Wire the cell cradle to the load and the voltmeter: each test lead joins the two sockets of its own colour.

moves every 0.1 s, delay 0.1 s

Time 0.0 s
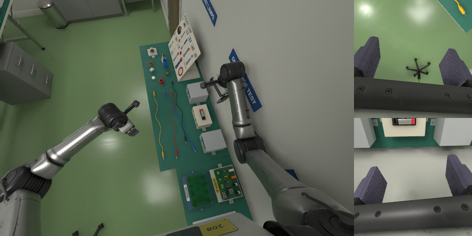C569 R551662341489599504461491592094e573646265 L440670299505599510566504425094e383618234

hold
R500501499
R500505497500498498500
R501512492501494495500e500505491
R502520486501489492500e500509485
R502527480501485490500e501513478
R503532474501481487500e502516472
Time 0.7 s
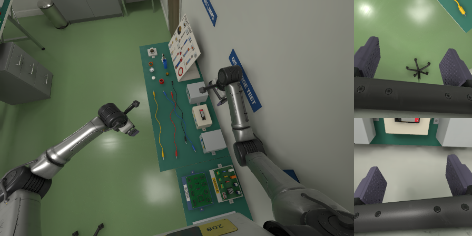C569 R551668337496600505451494587094e574649260 L440670299505599510566504425094e383618234

R503536468501476484500e502517465
R503539461500472482500e502518459
R503540455499468480500e503517453
R503538450497465479500e504516448
R501534445496462479500e504513444
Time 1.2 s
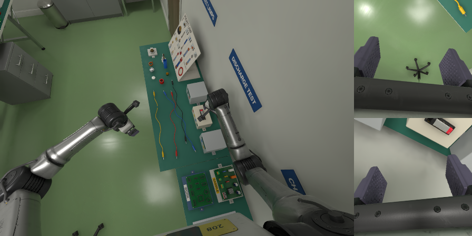C569 R553686319523597510417514554094e575658238 L440670299505599510566504425094e383618234

R499530441494459479500e504510440
R497524438492458478500e505506438
R496518437491458478500e505502437
R494511438490459478500e505498437
R493505438489460479500e505494438
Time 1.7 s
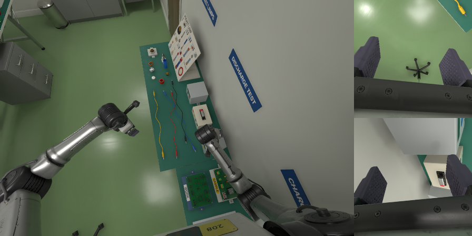C569 R551699288546585525415550485094e578661207 L440670299505599510566504425094e383618234

R491499441489462480500e504490441
R490494445490464481500e504487445
R490490450491468483500e504485450
R491488455491472484500e503484456
R492486462492476486500e502484462
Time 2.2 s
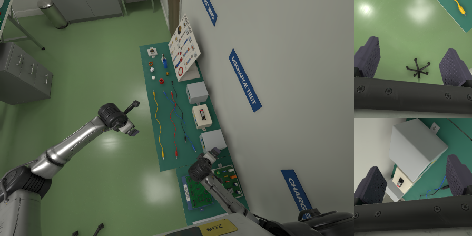C569 R547697260552574542462564434094e580654180 L440670299505599510566504425094e383618234

R492487468493480488500e502485469
R494489475495484491500e502488475
R496491482496488493500e501490482
R497494490498493495500e500494489
R498497496
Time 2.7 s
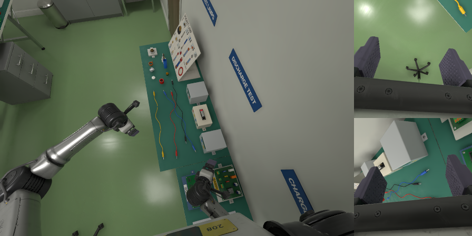C569 R544691246550570551496561421094e580648168 L440670299505599510566504425094e383618234

hold
hold
hold
L501500500
L506501500500500497500
L513501499501500493500
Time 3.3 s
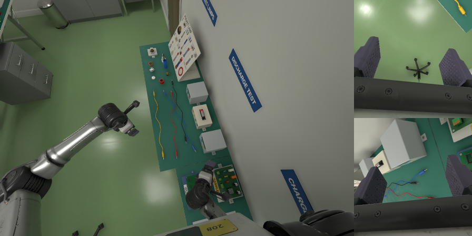C569 R543691245551569551497561421094e580648168 L440670299506599510566503425094e384618234

L521502499501501489500
L530501499501501485500
L538499499502500481500e510517494
L544497498503499477500e512521491
R501500499 L549493498503498473500e514523489
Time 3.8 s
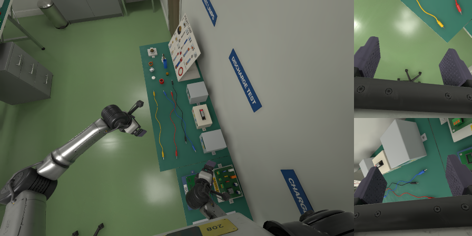C569 R543691245551569551497561421094e580648168 L454670299529595512565489425094e388625231

L552487500504497470500e516524487
L553481501504494467500e518526484
R500500500 L550477502505492464500e519528481
L544473503505489463500e521529477
L538473502504486463500
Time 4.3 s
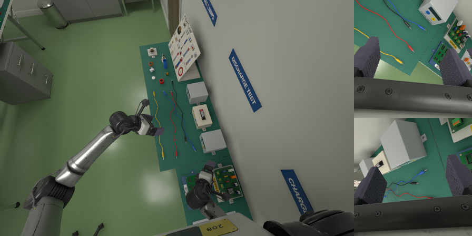C569 R543691245551569551497561421094e580648168 L480662299574564523557459429094e397638223

L532476499504484464500
L526482495503482466500e525528464
L520487492502480469500e525525461
L513491491501477471500e526523457
L505495490499474472500e528521454
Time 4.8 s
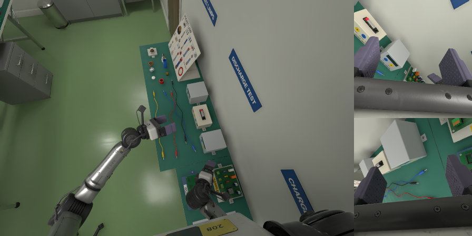C569 R543691245551569551497561421094e580648168 L494652297585513551545432442094e409652204

L496499489497472474500e529518452
L488505487494470476500e529514450
L482511484491468479500e530510449
L477518480489466482500e531505448
L473522475487466484500e532502448
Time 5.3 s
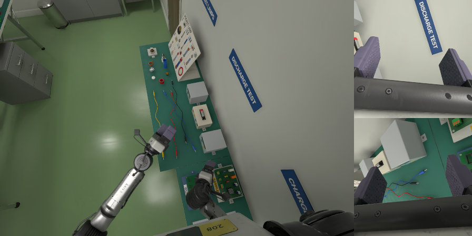C569 R543690245551569551497561421094e580648168 L489654291548491587534411471094e424658179

L471527468485466486500e531498448
L469533462483466489500e529495450
L470535456481467491500e528491453
L472536451479469493500e528488455
L475534446478471495500e526485458
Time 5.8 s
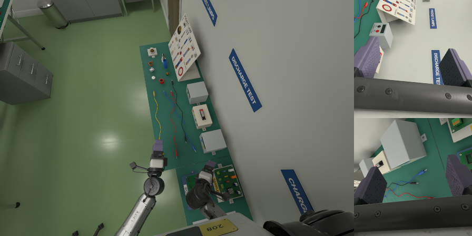C569 R543690245551569551497561421094e580648168 L474670272491515599519403516094e438655154

L478532442478473496500e525484461
L482529441478475497500e523483464
L485525441478477498500e522483468
L489521443479480499500e519482472
L492516446481483499500e517483475
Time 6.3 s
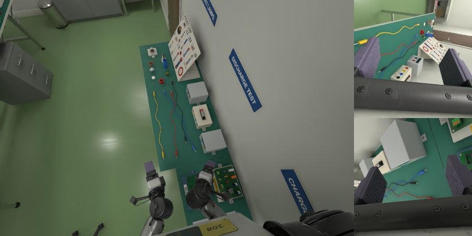C569 R543691245551569551497561421094e580648168 L464685242453551572497417556094e449646136

L494512451483485500500e515484479
L496509457485487500500e513487483
L498506464488490500500e511488486
L499504472490492500500e508491490
L499502480493494500500
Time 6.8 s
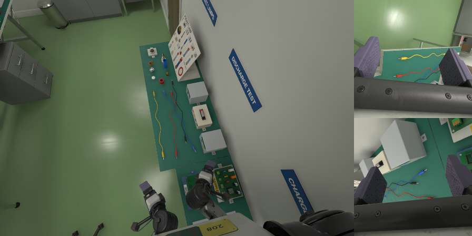C569 R543690245551569551497561421094e580648168 L462690219441567544482435574094e455639127

L500501489496497500500
L500500495498499500500
L500500499
hold
hold
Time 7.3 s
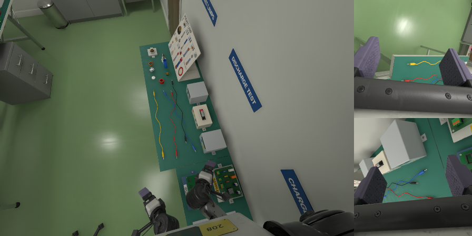C569 R543691245551569551497561421094e580648168 L462691215439570538478440577094e456638126

hold
B502500497
B504500491
B508500484
B512500476
B517500469
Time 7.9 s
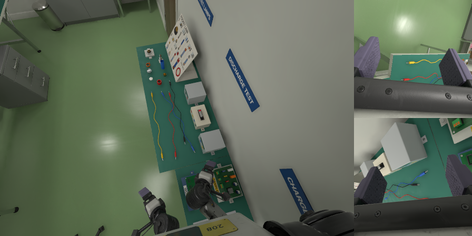C569 R543691245551569551497561421094e580648168 L462691215439570538479440577094e456638126

B521501462
B525502456
B528503450
B533504444
B537505438
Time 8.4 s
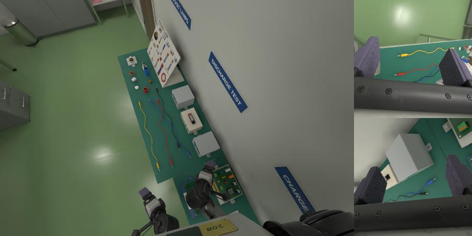C569 R543691245551569551497561421094e580648168 L462691215439570538479440577094e456638126

B541508433
B544511428
B548515424
B550518420
B552522417
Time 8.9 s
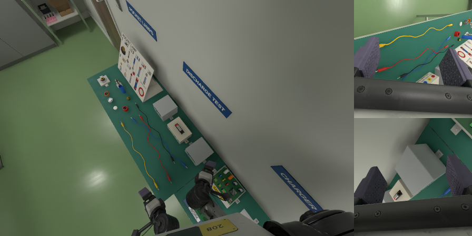C569 R543691245551569551497561421094e580648168 L462691215439569538479440577094e456638126

B553526414
B554531412
B553535411
B552539410
B549542410
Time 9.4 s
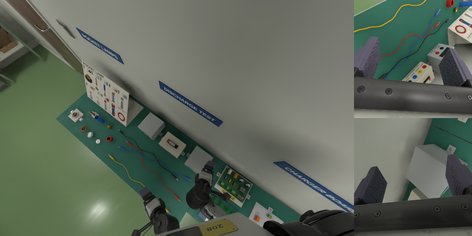C569 R543691245551569551497561421094e580648168 L462691215439569538479440577094e456638126

B546545410
B542547411
B538548413
B534548415
B529548417
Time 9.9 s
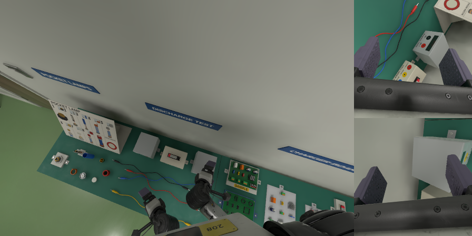C569 R543691245551569551497561421094e580648168 L462691215439569538479440577094e456638126

B524547420
B520545425
B517542430
B513539434
B509535439
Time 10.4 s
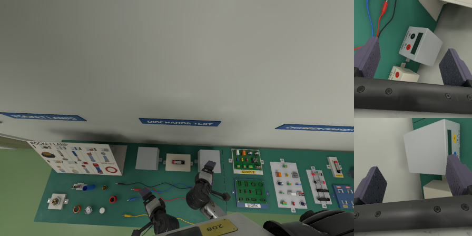C569 R543691245551569551497561421094e580648168 L461691215439569538479439577094e456638126

B507531445
B505528451
B503524457
B502520464
B502515471
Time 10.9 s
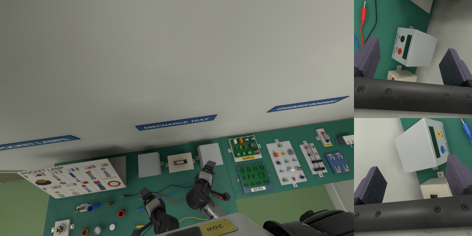C569 R543691245551569551497561421094e580648168 L461691215439570538479440577094e456638126

B501511479
B500507486
B500504493
hold
hold
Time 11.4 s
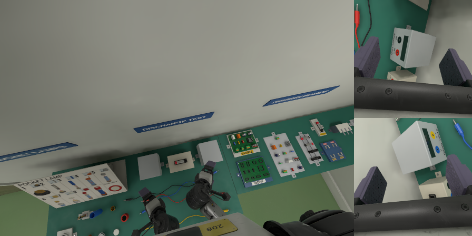C569 R543691245551569551497561421094e580648168 L462691215439570538479440577094e456638126

hold
hold
hold
R500504497497500498460 L495504498497500501460
R499509494493499496460 L488510496492500502460
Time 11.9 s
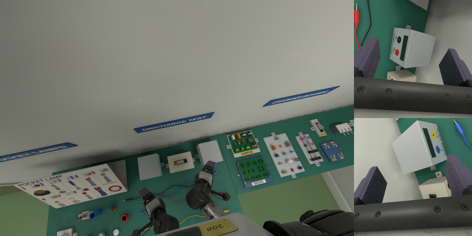C569 R543691245552569550498560420094e580648168 L461691214439570537479440577094e456638126

R498519489487499493460 L475520493485501504460
R498527484482499489500 L465528491479501506500
R498536480477500486460 L458536488474500508500
R497541478476500485460 L457541488473500509500
R497546478476500485460 L459545488474500508500
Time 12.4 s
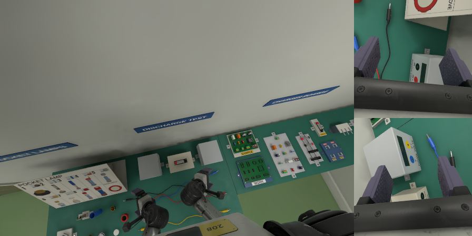C569 R543706237565571528508531405062e570651171 L444706210431571511485470594094e452643132

R498549479477499486465 L462546489476500507500
R498548484482500489500 L470545491481499506460
R499543489488500493500 L479543494487499504460
R500532493493500496500 L488533496492500502460
R500520496496500498500 L493522497495500501467
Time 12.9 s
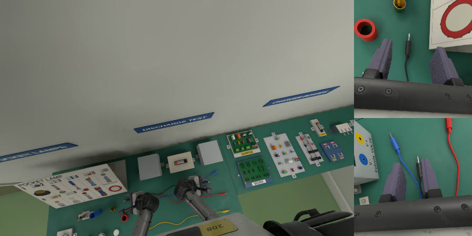C569 R542728229577563510511502401027e559655180 L430728206424564490486498599051e449651145

R500510498 L497510499
hold
L501500500
hold
hold
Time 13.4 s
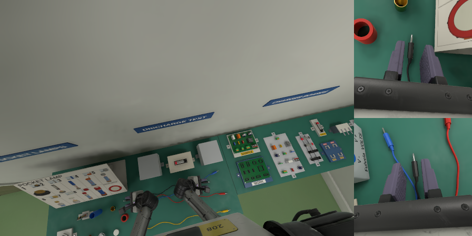C569 R542731229577563509511500401027e558656181 L429731206424564489486500599027e449652147

hold
R501503500500500500491 L500501500500500500491
R503506501 L499502500
R506510501500499500500 L497504500500499500500
R507512501 L496506500500498500500
R505511500 L496508499500498500500
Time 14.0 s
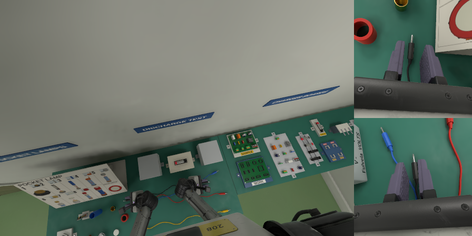C569 R544734229577563509512500401018e558656183 L428732205424564488484500599019e448653148

R502508500 L496509499500498500500
R500505498 L496509500500498500500
R500502495 L497508500
R500501494 L498507500500499500500
R501501494 L499507499
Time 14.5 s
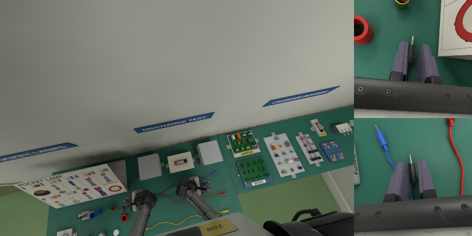C569 R544737228577563509512500401018e558656183 L426736205424564486482500598018e448654151

R500503496 L500505500
R500505497 L500503500
hold
hold
hold
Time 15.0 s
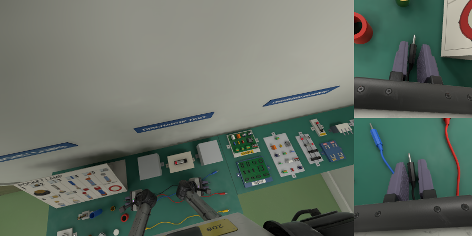C569 R544738227577563509512500401018e558656183 L426738205424564486482500598018e449654152

R500500500500500500482 L500500500500500500482
hold
hold
hold
hold
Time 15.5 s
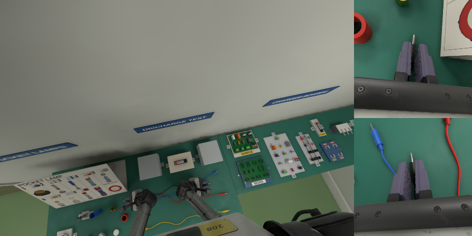C569 R544738227577563509512500401010e558656183 L426738205424564486482500598010e449654152

hold
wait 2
R501492501500498500500 L500493500500501500500
R501484502500495500500 L501486501500504500500
R502481505500485500500 L503482503500513500500
R502482508500475500500 L506482507500522500500
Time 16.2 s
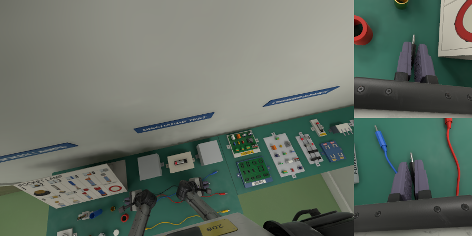C569 R545734227576563513517500401009e562656180 L427734206424564489485500599010e447653148

R501484511500469500500 L509483509500529500500
R499486510500467499500 L512486510500531500500
R496489510500466499500 L515488511500532500500
R492490509500466500500 L517490512500532500500
R488492508500466500500 L521492512500532500500
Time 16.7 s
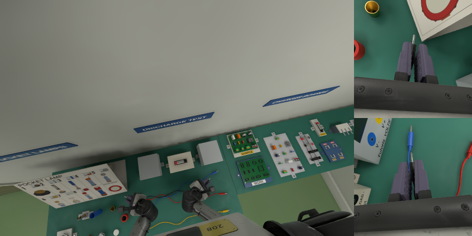C569 R544727232558563552567500425009e581653179 L433727211428564527536501593010e434647140

R485493507500466500500 L524493513501532500500
R481495506500467500500 L527495513501532500500
R479496505500467501500 L529497513500532500500
R476499504500466501500 L531499513500531500500
R474500504500466500500e522500526 L533500513500531500500
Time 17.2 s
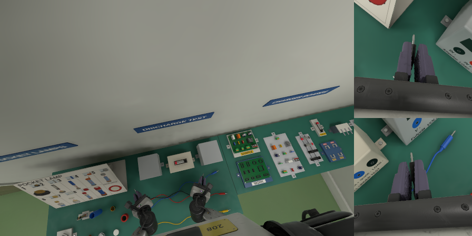C569 R535724235519563575597500475009e595652186 L446724217454564562581501559010e422645141

R474503504500468500500 L532503514500530500500
R475505505500472500500 L527506514500526500500
R483510507500481501500 L516509513500517499500
R491512508 L506511511
R497509506 L500508507
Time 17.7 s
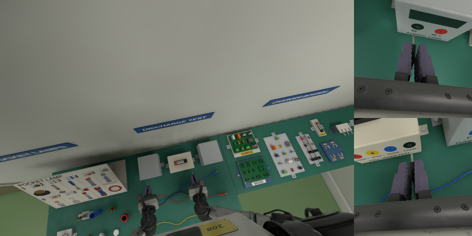C569 R523726238484563576598500521009e599653197 L459726223483563575598500521010e417647148

R499503503500500500500
hold
hold
R500500504 L499500504
R500500508 L498499509
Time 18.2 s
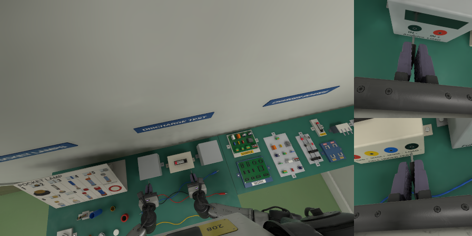C569 R523728239483563576598500521009e598653198 L458728225483564575598500522010e418647149

R499499512 L497499513
R498499513 L497499513
R497499513 L497499512
R497499514501500500500 L497499514501500501500
R496498517 L496498518502500501500
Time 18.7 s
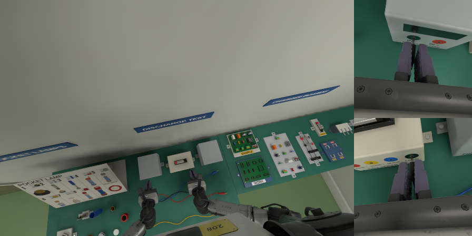C569 R522728244483563576598500521009e598654201 L457728229484564575598500522010e417648152

R496498518502500500500 L496497519
R496497520 L495497520503500500500
R495497522503500501500 L495497523
R495497523 L494497524504500501500
R496497522 L495497522
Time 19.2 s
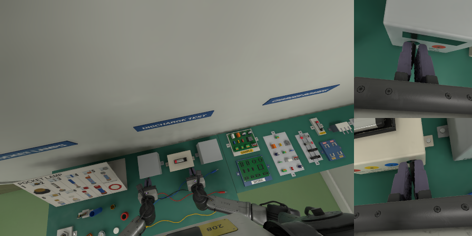C570 R522727246483564575598500522009e597654203 L457727232484565574598500521010e417649154

R497498515 L497498515e499502506
R499499508503501501500 L498499508503500501500
R500500503502501500500 L499499503502500500500
R501500499501500500500 L500500499501500500500
R502500498 L501500498
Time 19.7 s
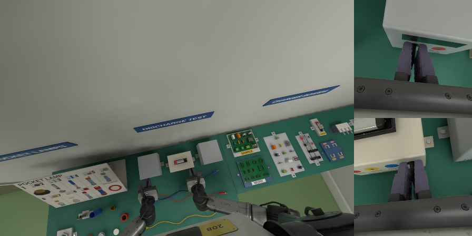C569 R522728246483563576598500522009e598654201 L457728231484564575598500521010e417649153

hold
hold
R500500499500500500500
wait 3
R500500500500500500513 L501500498500500500513
hold
hold
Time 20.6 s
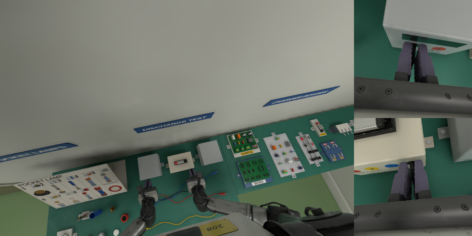C569 R522728246483563576598500522009e598654201 L457728231483563575598501522011e417649153

hold
hold
hold
R501498498500500500505 L500498498500500500505
R503495494500501500500 L500492492500499500500
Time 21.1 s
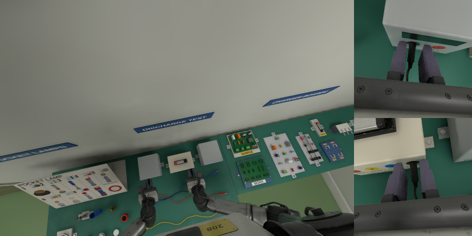C569 R522728245483563576598500522027e598654201 L457728231483564575598501522028e417649152

R507491491499504500500 L498488484500493500500
R515489490499511500500 L492488477500481500500
R523489494500518499500 L486492474501471500500
R529493498500523499500 L483496474501466500500
R530497502500526500500 L482498474501465501500
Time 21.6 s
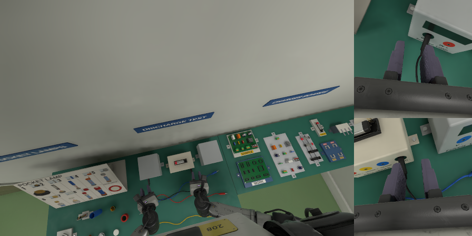C569 R531723242500564577600500500027e600652194 L452723220458563565584500554028e425646143

R530500503500527500500 L484500475501464501500
R529501502500528500500 L486501474501464501500
R528502501500528500500 L489502474500464501500
R526503501500528500500 L493503475500464501500
R525505501500528500500 L498505476500464501500
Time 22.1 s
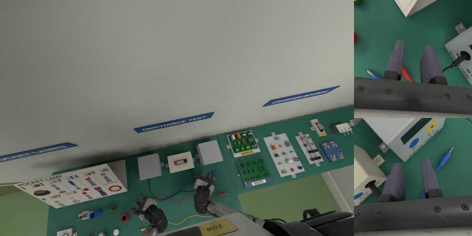C569 R545724243536564568588500453027e594652186 L446724207427562529537500593028e444647138

R523508500500527500500 L502507477500464501500
R520511498500527500500 L507510477500464501500
R517513498499527500500 L511512478500464501500
R514514498499525500500 L515514479500465501500
R511514498500522500500 L516514483500469501500
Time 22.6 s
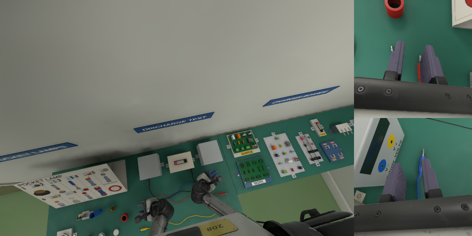C569 R555729243563564544557500418027e583655184 L449729195423561480475500597028e464650144

R507510497500515500500 L514511487500477501500
R504506499500509500500 L509507492499486500500
L504503496499493500500
L501501499500498500500
hold
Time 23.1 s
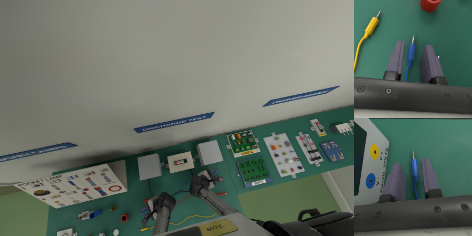C569 R557732242569564533544500410027e578656185 L454732191430560462452500588028e471651150

R500500499
hold
R500500500500500500490 L500500501500500500490
R501502501 L498502500
R504505502500501500500 L496505499500501500500
R506509503 L494509498500502500500
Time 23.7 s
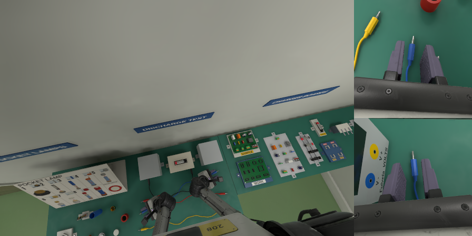C569 R558733242569564533544500410024e578656185 L453733191429560462452500588022e470651150

R506511503500501500500 L495511498500502500500
R504511503500501500500 L496511499
R502509502 L498509500500501499500
L500505500
R500502499 L501502499
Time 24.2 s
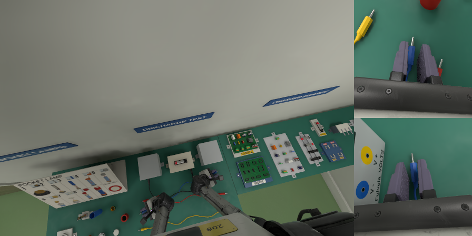C569 R560738243570564532542500409017e577657188 L451738191429560464455500589018e469652152

hold
R500500500500500500483 L500500500500500500483
hold
R500500500
hold
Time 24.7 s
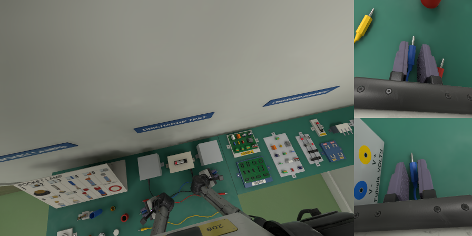C569 R560738243570564532542500409010e577657188 L451738190429560464455500589018e469652152

hold
hold
hold
hold
R500496500 L501493501500501500500
R500490500500498500500 L502485503500504500500
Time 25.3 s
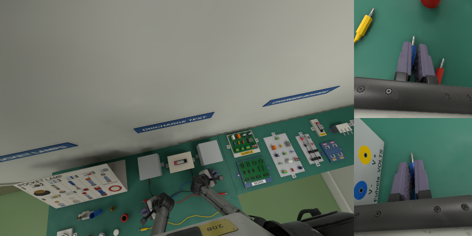C569 R560738243569564532542500409009e577657188 L451737191429560464455500589010e469652151

R502485501500492500500 L508482510500514500500
R503482502500485500500 L514483518500524501500
R504483502500479499500 L520486524500531501500
R503485502500476500500 L523487526500533500500
R501488502500475500500 L526489526500533500500
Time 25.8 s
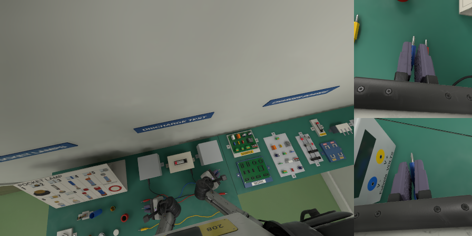C569 R561730244559564550565500424009e590653185 L459729200420560495494500600010e466650146

R499489502500474500500 L529490527500533500500
R498491501500474500500 L534492528501533500500
R496492500500474500500 L537493529500533500500
R494494500500474500500 L542495529500533500500
R492495500500474500500e528489515 L545496530500533500500
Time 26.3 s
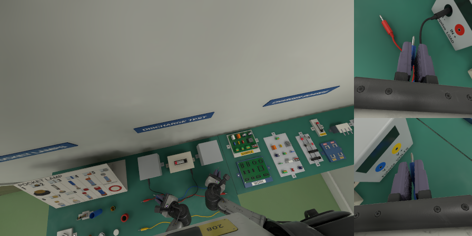C569 R559725244531564570592499460009e606647187 L477725214431560540550501586010e461651147

R491497499500474501500 L549497530500533499500
R491498499500474501500 L551498530500533499500
R489499497500474500500 L552500529500532499500
R488501497500475500500 L552501528500531500500
R489505500500478500500 L550503528500529500500
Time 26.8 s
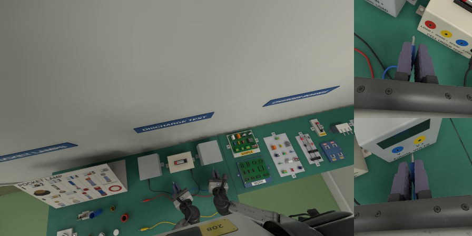C569 R554724243496564576600500505009e617642195 L503724228463560571589501545010e461655156

R491508504500482500500 L544505526500526499500
R493509506500490500500 L527509521500517499500
R496509506 L509511514
R498506503 L500509507
hold
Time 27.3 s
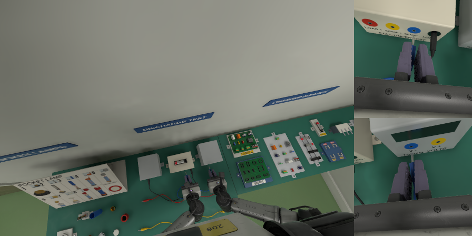C569 R551728245484564575598500521009e618643200 L514728238483560578598500522010e462658166

hold
hold
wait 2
R499500504 L499500504
R498500508 L498499507
R498499512 L498499511
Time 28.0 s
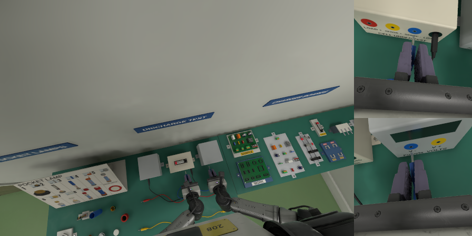C569 R551728246484564575598500521009e617643201 L514728238482560578598500522010e462658167

R498499513500499501500 L497499512
R497499513 L497499513
R497499514501500500500 L497498515501500500500
R496498516 L496498517
R496498517502500500500 L496497518
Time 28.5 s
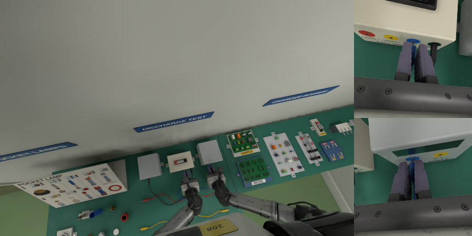C569 R550728251484565574598500522009e617644204 L513728243483561578598500522010e462659169

R496497519503500501500 L496497520503500501500
R496497520 L495497522
R496497521 L495497523
hold
R497498515 L497498515503500500500
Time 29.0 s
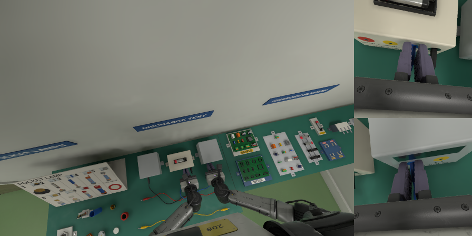C570 R549728253483565574598500522009e617644205 L513728245483561577598501521010e462659171

R498499508502500500500 L498499508
R500500503 L500500503502500500500
R500500499501500500500 L501500499501500500500
R501500498 L501500498
hold
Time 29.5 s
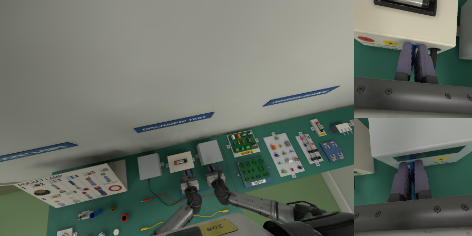C569 R550728252484565575598500522009e617644203 L513728244483560578598500522010e462659169

hold
R500500498500500500513 L501500498500500500513
hold
hold
hold
hold
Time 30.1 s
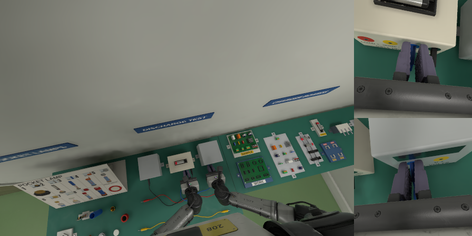C569 R550728252483564575598500522010e617644203 L513728244483560578598500521021e462659169

hold
hold
hold
R501497497500501500505 L499497497500500500505
R503491492 L500492493500499500500
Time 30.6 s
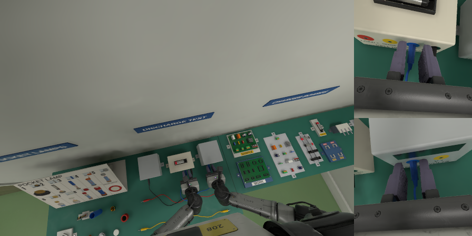C569 R550728251484564575598500521027e617644203 L513728243483560578598500521023e462659168

R508488486500508500500 L491489485499494500500e494498486
R517489482500519500500 L476489478499484500500
R521493479501528500500 L459492474499476500500
R523496479501532500500 L451495474500471500500
R523498481501534500500e481504472 L448498475500468500500
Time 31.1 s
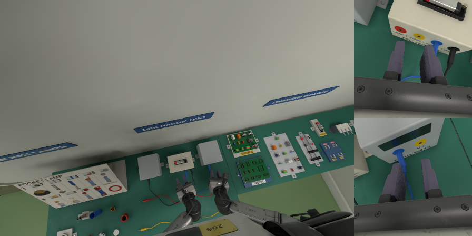C569 R558723242509564576599500488027e615643191 L499723233461561569587500549028e460656158

R522499481501534500500e479505474 L449500476500467500500
R519501480501534499500e475506475 L451501475500467500500
R517502478501534499500 L454502475499468500500
R513504478501534499500 L456503475499468500500
R511506476501535499500 L460506476500467500500
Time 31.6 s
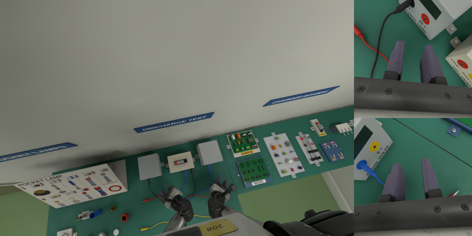C569 R567724232551563558575500434027e603645178 L475724220431562537548500588028e461653150

R507508475500535499500 L463509475500467500500
R502510473500534499500 L467511476500467499500
R498513473500533499500 L472513478500469499500
R495516473500532499500 L476516479500470499500
R494514477500528499500 L482514483500474500500
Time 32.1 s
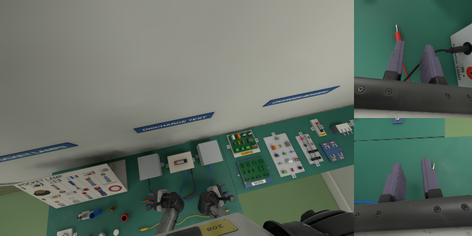C569 R568730218576561519525500403027e583649171 L459730208423563495494500600028e467652151

R495510483500520499500 L488510488500481500500
R497506490500512500500 L494506494500490500500
R499503496500505500500 L498503497
L500501500500499500500
L500500500
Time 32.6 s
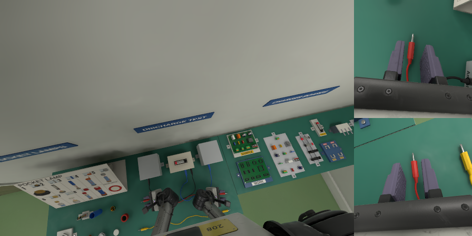C569 R567733213579561504504500400027e576650171 L455733205425563481475500597028e469653153

hold
R501501500500499500490 L498501499500500500490
R503503500 L497503499
R506507500 L495507499
R507510500 L494510499499501499500
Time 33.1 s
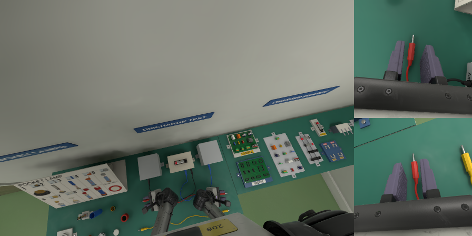C569 R568734213579561504505500400017e576651171 L454734205425563481475500597028e468653154

R505511500 L495511499
R502510500 L497510499
R500507500 L499506500
L500503500
hold
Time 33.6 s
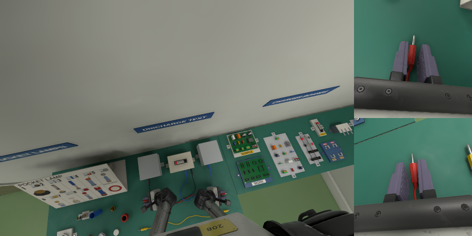C569 R569738213579561504505500400017e576652173 L453738204425563481476501597018e467654156

hold
R500500500500500500483 L500500500501500500483
hold
L500500500
hold
hold
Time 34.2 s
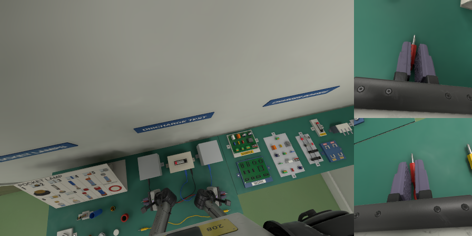C569 R569738213579561504505500400010e576652173 L453738204425564481476500597010e467654156

hold
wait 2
R499491501500498500500 L500492501500501500500
R496483503500494500500 L499485502500504500500
R488480508500484500500 L496481504500514500500
R479483514500473500500 L494482507500524501500
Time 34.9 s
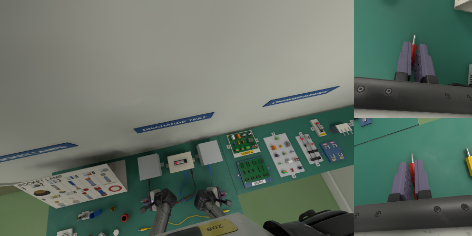C569 R567733215578561512515500401009e578650171 L452733205424564488484500599009e465653151

R470485518500467500500 L494484510500530501500
R466487518500465500500 L496487512500532500500
R462489517500464500500 L500488514500532500500
R458490515501464500500 L503490514500533500500
R453492514501464500500 L508492514500533500500
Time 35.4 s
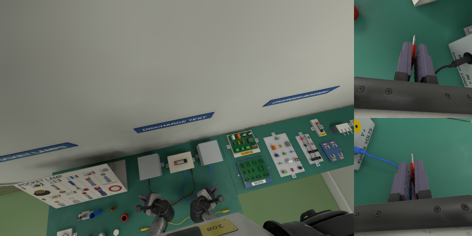C569 R549726223557561555569500428009e585650175 L451726211429564529538500592009e448650142

R447493513500465500500 L512493515500533500500
R442495511500464500500 L516495516500532500500
R439497509500465501500 L520496516500532499500
R437499508500465501500 L523498516500533499500
R435500507500466501500 L526500516500533499500
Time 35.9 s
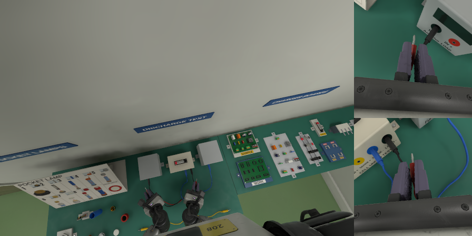C569 R520724229514560578598500482009e583654184 L460724219457564563583500556010e433648142

R438503507500468500500e485511526 L525503517501531500500
R444505507500472500500e484511527 L523506516500527500500
R462509509499482500500 L514509515500518500500
R482512510499492500500 L505511512
R496510507 L501508507
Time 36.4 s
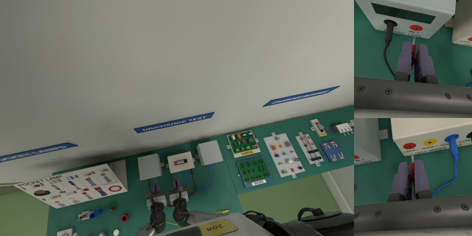C569 R497727233483560578598500522009e576659194 L469727227483564575598500521010e426650150

hold
hold
L499500499
hold
hold
R499500504 L499500504
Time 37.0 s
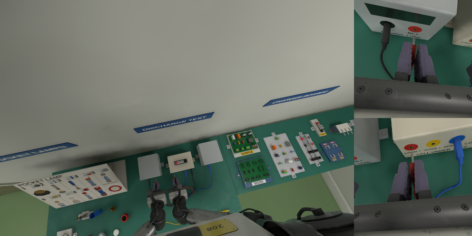C569 R497728233483561578598500522009e576659195 L469728227483564575598500522010e426651150

R498499508 L498500507
R497499512500500501500 L497500511
R497499512 L497499513
R497499512 L497499513501500500500
R497499514501500500500 L497499514
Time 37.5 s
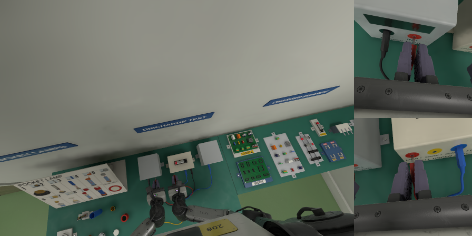C569 R496728237482561577598500522009e575660197 L468728231483564575598500522010e426652153

R496498518 L496498516
R495498520 L496498517502500500500
R495497520503500501500 L496497519
R495497522 L495497521
R495497524 L495497520
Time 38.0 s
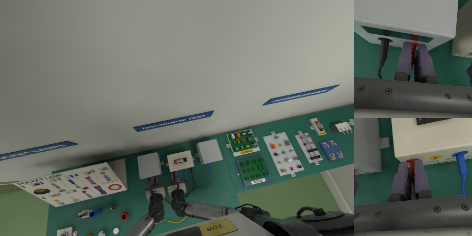C570 R495728240483562577598500522009e574660200 L467728235483564575598500522010e425652155

R494497524
R496498517503501501500 L496498515
R498499508 L498499508503500501500
R499500502502500501500 L499500502502500501500
R500500498501500500500 L500500498501500500500
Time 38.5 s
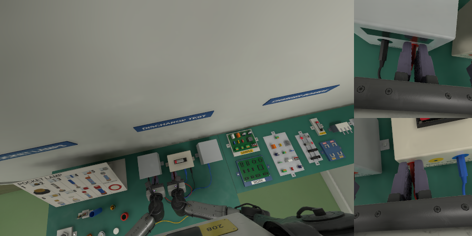C569 R495728240483561577598500522009e574660199 L467728234483564575598500522010e426652154

R500500497 L500500497
hold
hold
R501500497500500500513 L500500497499500500513
hold
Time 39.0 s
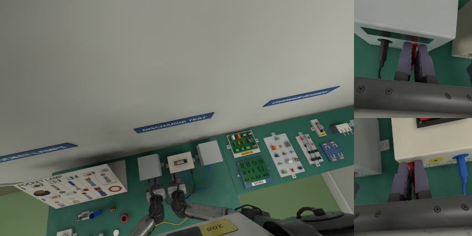C569 R495728240483561578598500522009e574660198 L468728234484563576598499522010e426652153

hold
hold
hold
hold
R501497498500500500505 L501497498500500500505
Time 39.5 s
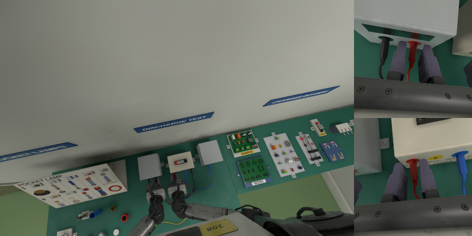C569 R496728239483561578598500522022e575660198 L468728233484564575598500522023e426652153

R503492493499501500500 L501493493
R514489486499506500500 L497489482500494500500
R532489480500514500500 L489488470501486501500
R549492476500521500500 L483491461501478501500
R560495475499527500500 L478495457501472500500e515489473
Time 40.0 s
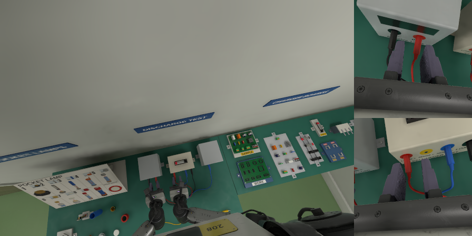C569 R504724233493561579600500509027e581657189 L465724225474564573594500533028e427648144

R563498476499530500500 L476498457501469500500
R564499474500532500500 L476499457501468501500
R562500471500533499500 L480501456500468501500
R560502470499534499500 L483502456500468501500
R555504469499533500500 L486504457500468501500
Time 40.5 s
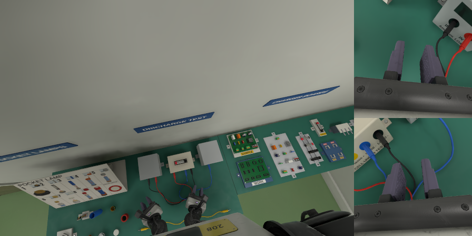C569 R536723220534562570590500457027e588649174 L454723203440563550564500577028e438643133

R551506468499533501500 L491505458500468501500
R546508466500534500500 L497508458500469501500
R540511464500534500500e494491483 L502511460500469501500
R534514463499533500500 L505514461500469501500
R529516464499532501500 L509516464500470501500
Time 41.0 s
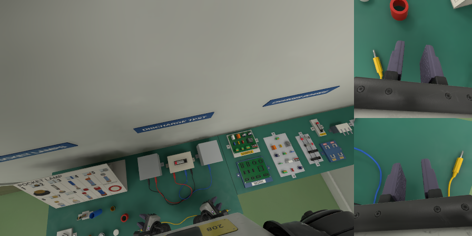C569 R559727202566563540551500414027e587644164 L451727181422561511514500599028e454641130

R522515469499527501500 L510515469500475501500
R514511477500519500500 L508510479499483501500
R507507487500511500500 L504506489499491500500
L501502496500496500500
hold
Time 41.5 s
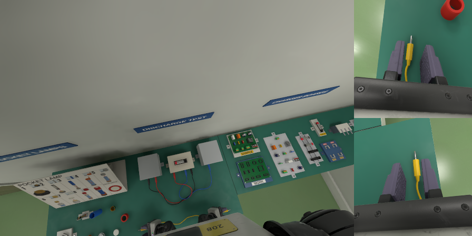C569 R568733190576564514518500402027e583643161 L454733170422560485481500598028e463642132

hold
hold
R502502501500500500490 L498503500500501500490
R505505501 L496506499
R507509502500499500500 L494509499500501500500
R507511501 L494511499500501500500
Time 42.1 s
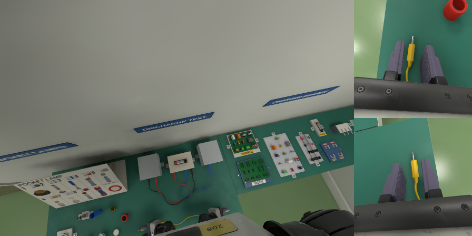C569 R569734191575564514518500402027e583643162 L453734169421560485482500598026e462643133

R504510501 L496511499
R501508500 L499508500
L500504500
R500502500
hold
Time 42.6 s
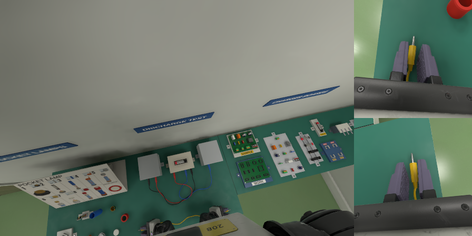C569 R571738191575564514519500402017e582645163 L452738169421560486483500598018e461644135

R500500500500500500483 L500500500500500499483
hold
hold
hold
hold
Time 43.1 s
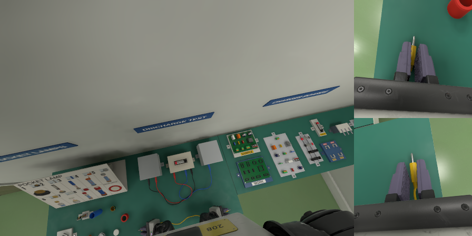C569 R571738191575564514519500402010e582645163 L452738169422561486483500598010e461644135

hold
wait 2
R500493502500498500500 L501493502500502500500
R501486506500496500500 L503485506500505500500
R505481517500487500500 L511481519500514500500
R508482531500477500500 L519481533500524501500
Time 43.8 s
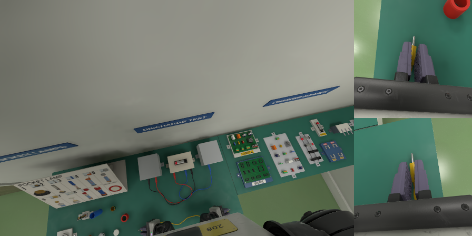C569 R571734194574564520526500404009e587643163 L454733172421561493491500600009e460642133

R509484541500470500500 L526484545500530501500
R506486544500467500500 L529486548500533500500
R503488542501467500500 L532488548500534499500
R500490541501467500500 L536489548500534500500
R496492540500467500500 L540491550501533500500
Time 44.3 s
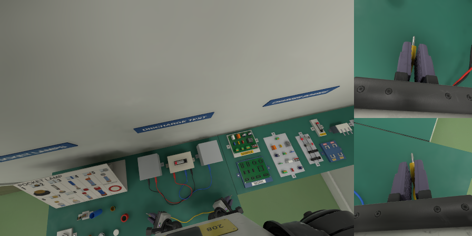C569 R574727212555564553569500428009e606640172 L467727193428561532541500591010e456646136

R493493540500467500500 L543494550501533499500
R490495538500467500500 L544496548500533499500
R488497536500467500500 L545498545500532500500
R486498535500467501500 L545499544500530500500
R484500535500468501500 L544501542500528499500
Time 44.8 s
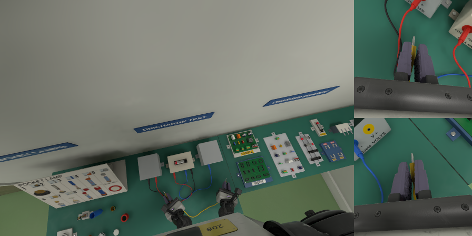C569 R569724232517564575598499478009e621638189 L489724217456561566583500555010e454652147

R483502534500469500500 L541503540500526499500
R484505531500473500500 L535506536500523499500
R489509523500483500500 L522509528500514499500
R494511515500493501500 L508512517499506500500
R497509506 L500509507
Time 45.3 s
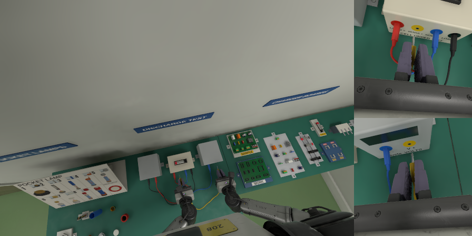C569 R562727247484564575598500521009e624638202 L506727235483561578598500522010e456657160

hold
L500501500
hold
L500500500
R499499503 L499499504
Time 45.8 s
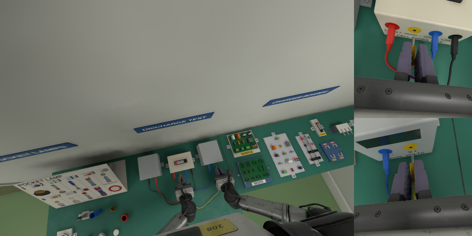C569 R562728248483564575598500521009e624639202 L506728236483561577598500521010e456657161

R499499507 L498500508
R498499511 L497500511501500499500
R497499513 L497499512
R497499513 L497499512
R497499514501500500500 L497499513501500501500
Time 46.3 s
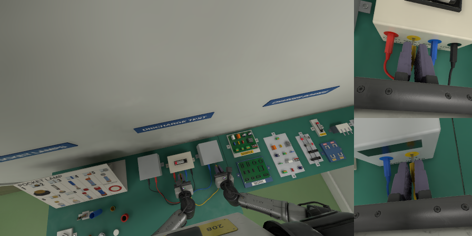C569 R561728252483565575598500521009e624639204 L505728240484561577598499521010e455658163

R497498517502500500500 L497498516
R496497519 L496498517
R496497519 L496497518502500500500
R496497522 L496497519
R495497523504500501500 L496497520
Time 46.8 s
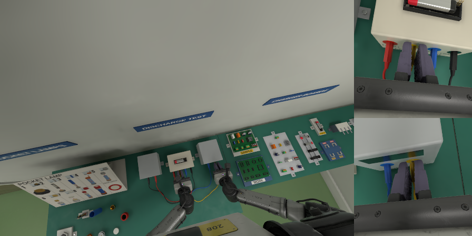C570 R560728254484566574598500521009e623639207 L504728243483562577598500521010e455658166

R495497524
R497498517 L497498515
R499499508503500501500 L498499508503500500500
R500499502502500500500 L500500502502500500500
R501500498 L501500498501500500500
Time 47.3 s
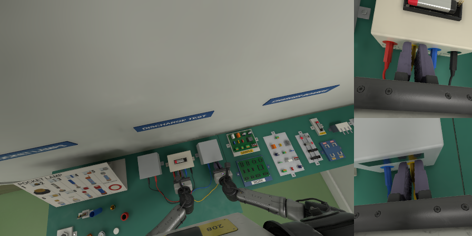C569 R560728255483565574598500522009e623640206 L504728242484561577598499521010e456658164

R501500497e501500501 L501500497
R501500497500500500500 Le498501501
hold
hold
R501500497500500500513 L501500497500500500513
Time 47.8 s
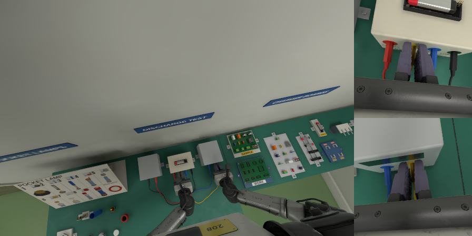C569 R560728254483564575598500522009e623640206 L504728242483561578598499521010e455659164

hold
hold
hold
hold
hold
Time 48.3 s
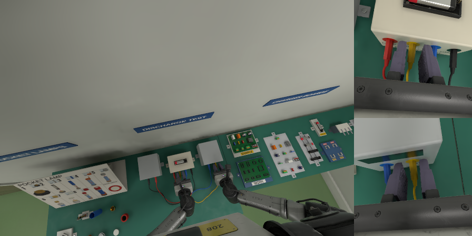C569 R561728254483564575598500522022e624639206 L504728242483561578598499521023e455658164

R500499499500500500505 L500499499499500500505
R501494494 L501494494
R503487488 L501487487
R508474478 L500475477499500500500
R512463472499500500500 L499463469498500500500
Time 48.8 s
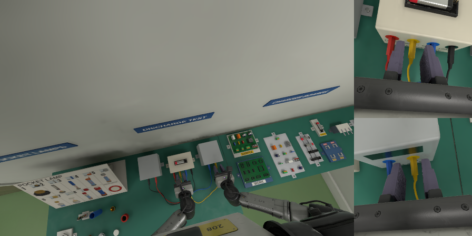C569 R562723249483564575598500522027e627636204 L505723237483562577598500521028e453657158

R512452474 L498452471497500499500
R509450481 L497450477
R507463486500500500500 L496463483498500500500
R507481486 L497482484
R505494490 L498495489499500500500
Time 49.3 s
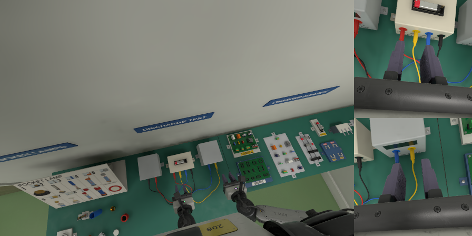C569 R567704239484566573598500522027e639623202 L503704225484566574598500521028e448650143

hold
hold
hold
hold
hold
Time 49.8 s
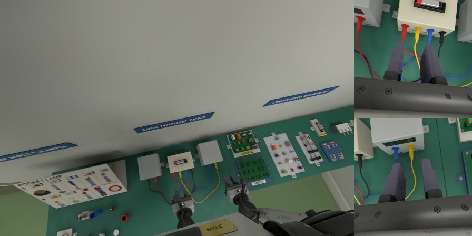C569 R567703238483565574598500522027e639622201 L503704224484566574598499521028e448650143

hold
hold
hold
hold
hold
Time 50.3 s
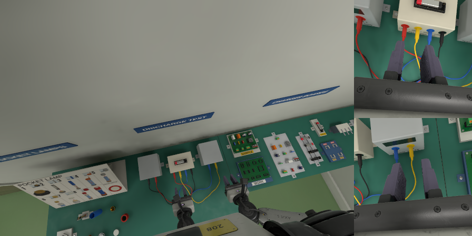C569 R567703238483565574598500522027e639622201 L503704224484566574598499521028e448650143

hold
hold
hold
hold
hold
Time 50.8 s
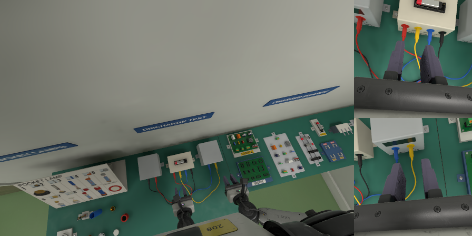C569 R567703238483565574598500522027e639622201 L503704224484566574598499521028e448650143

done
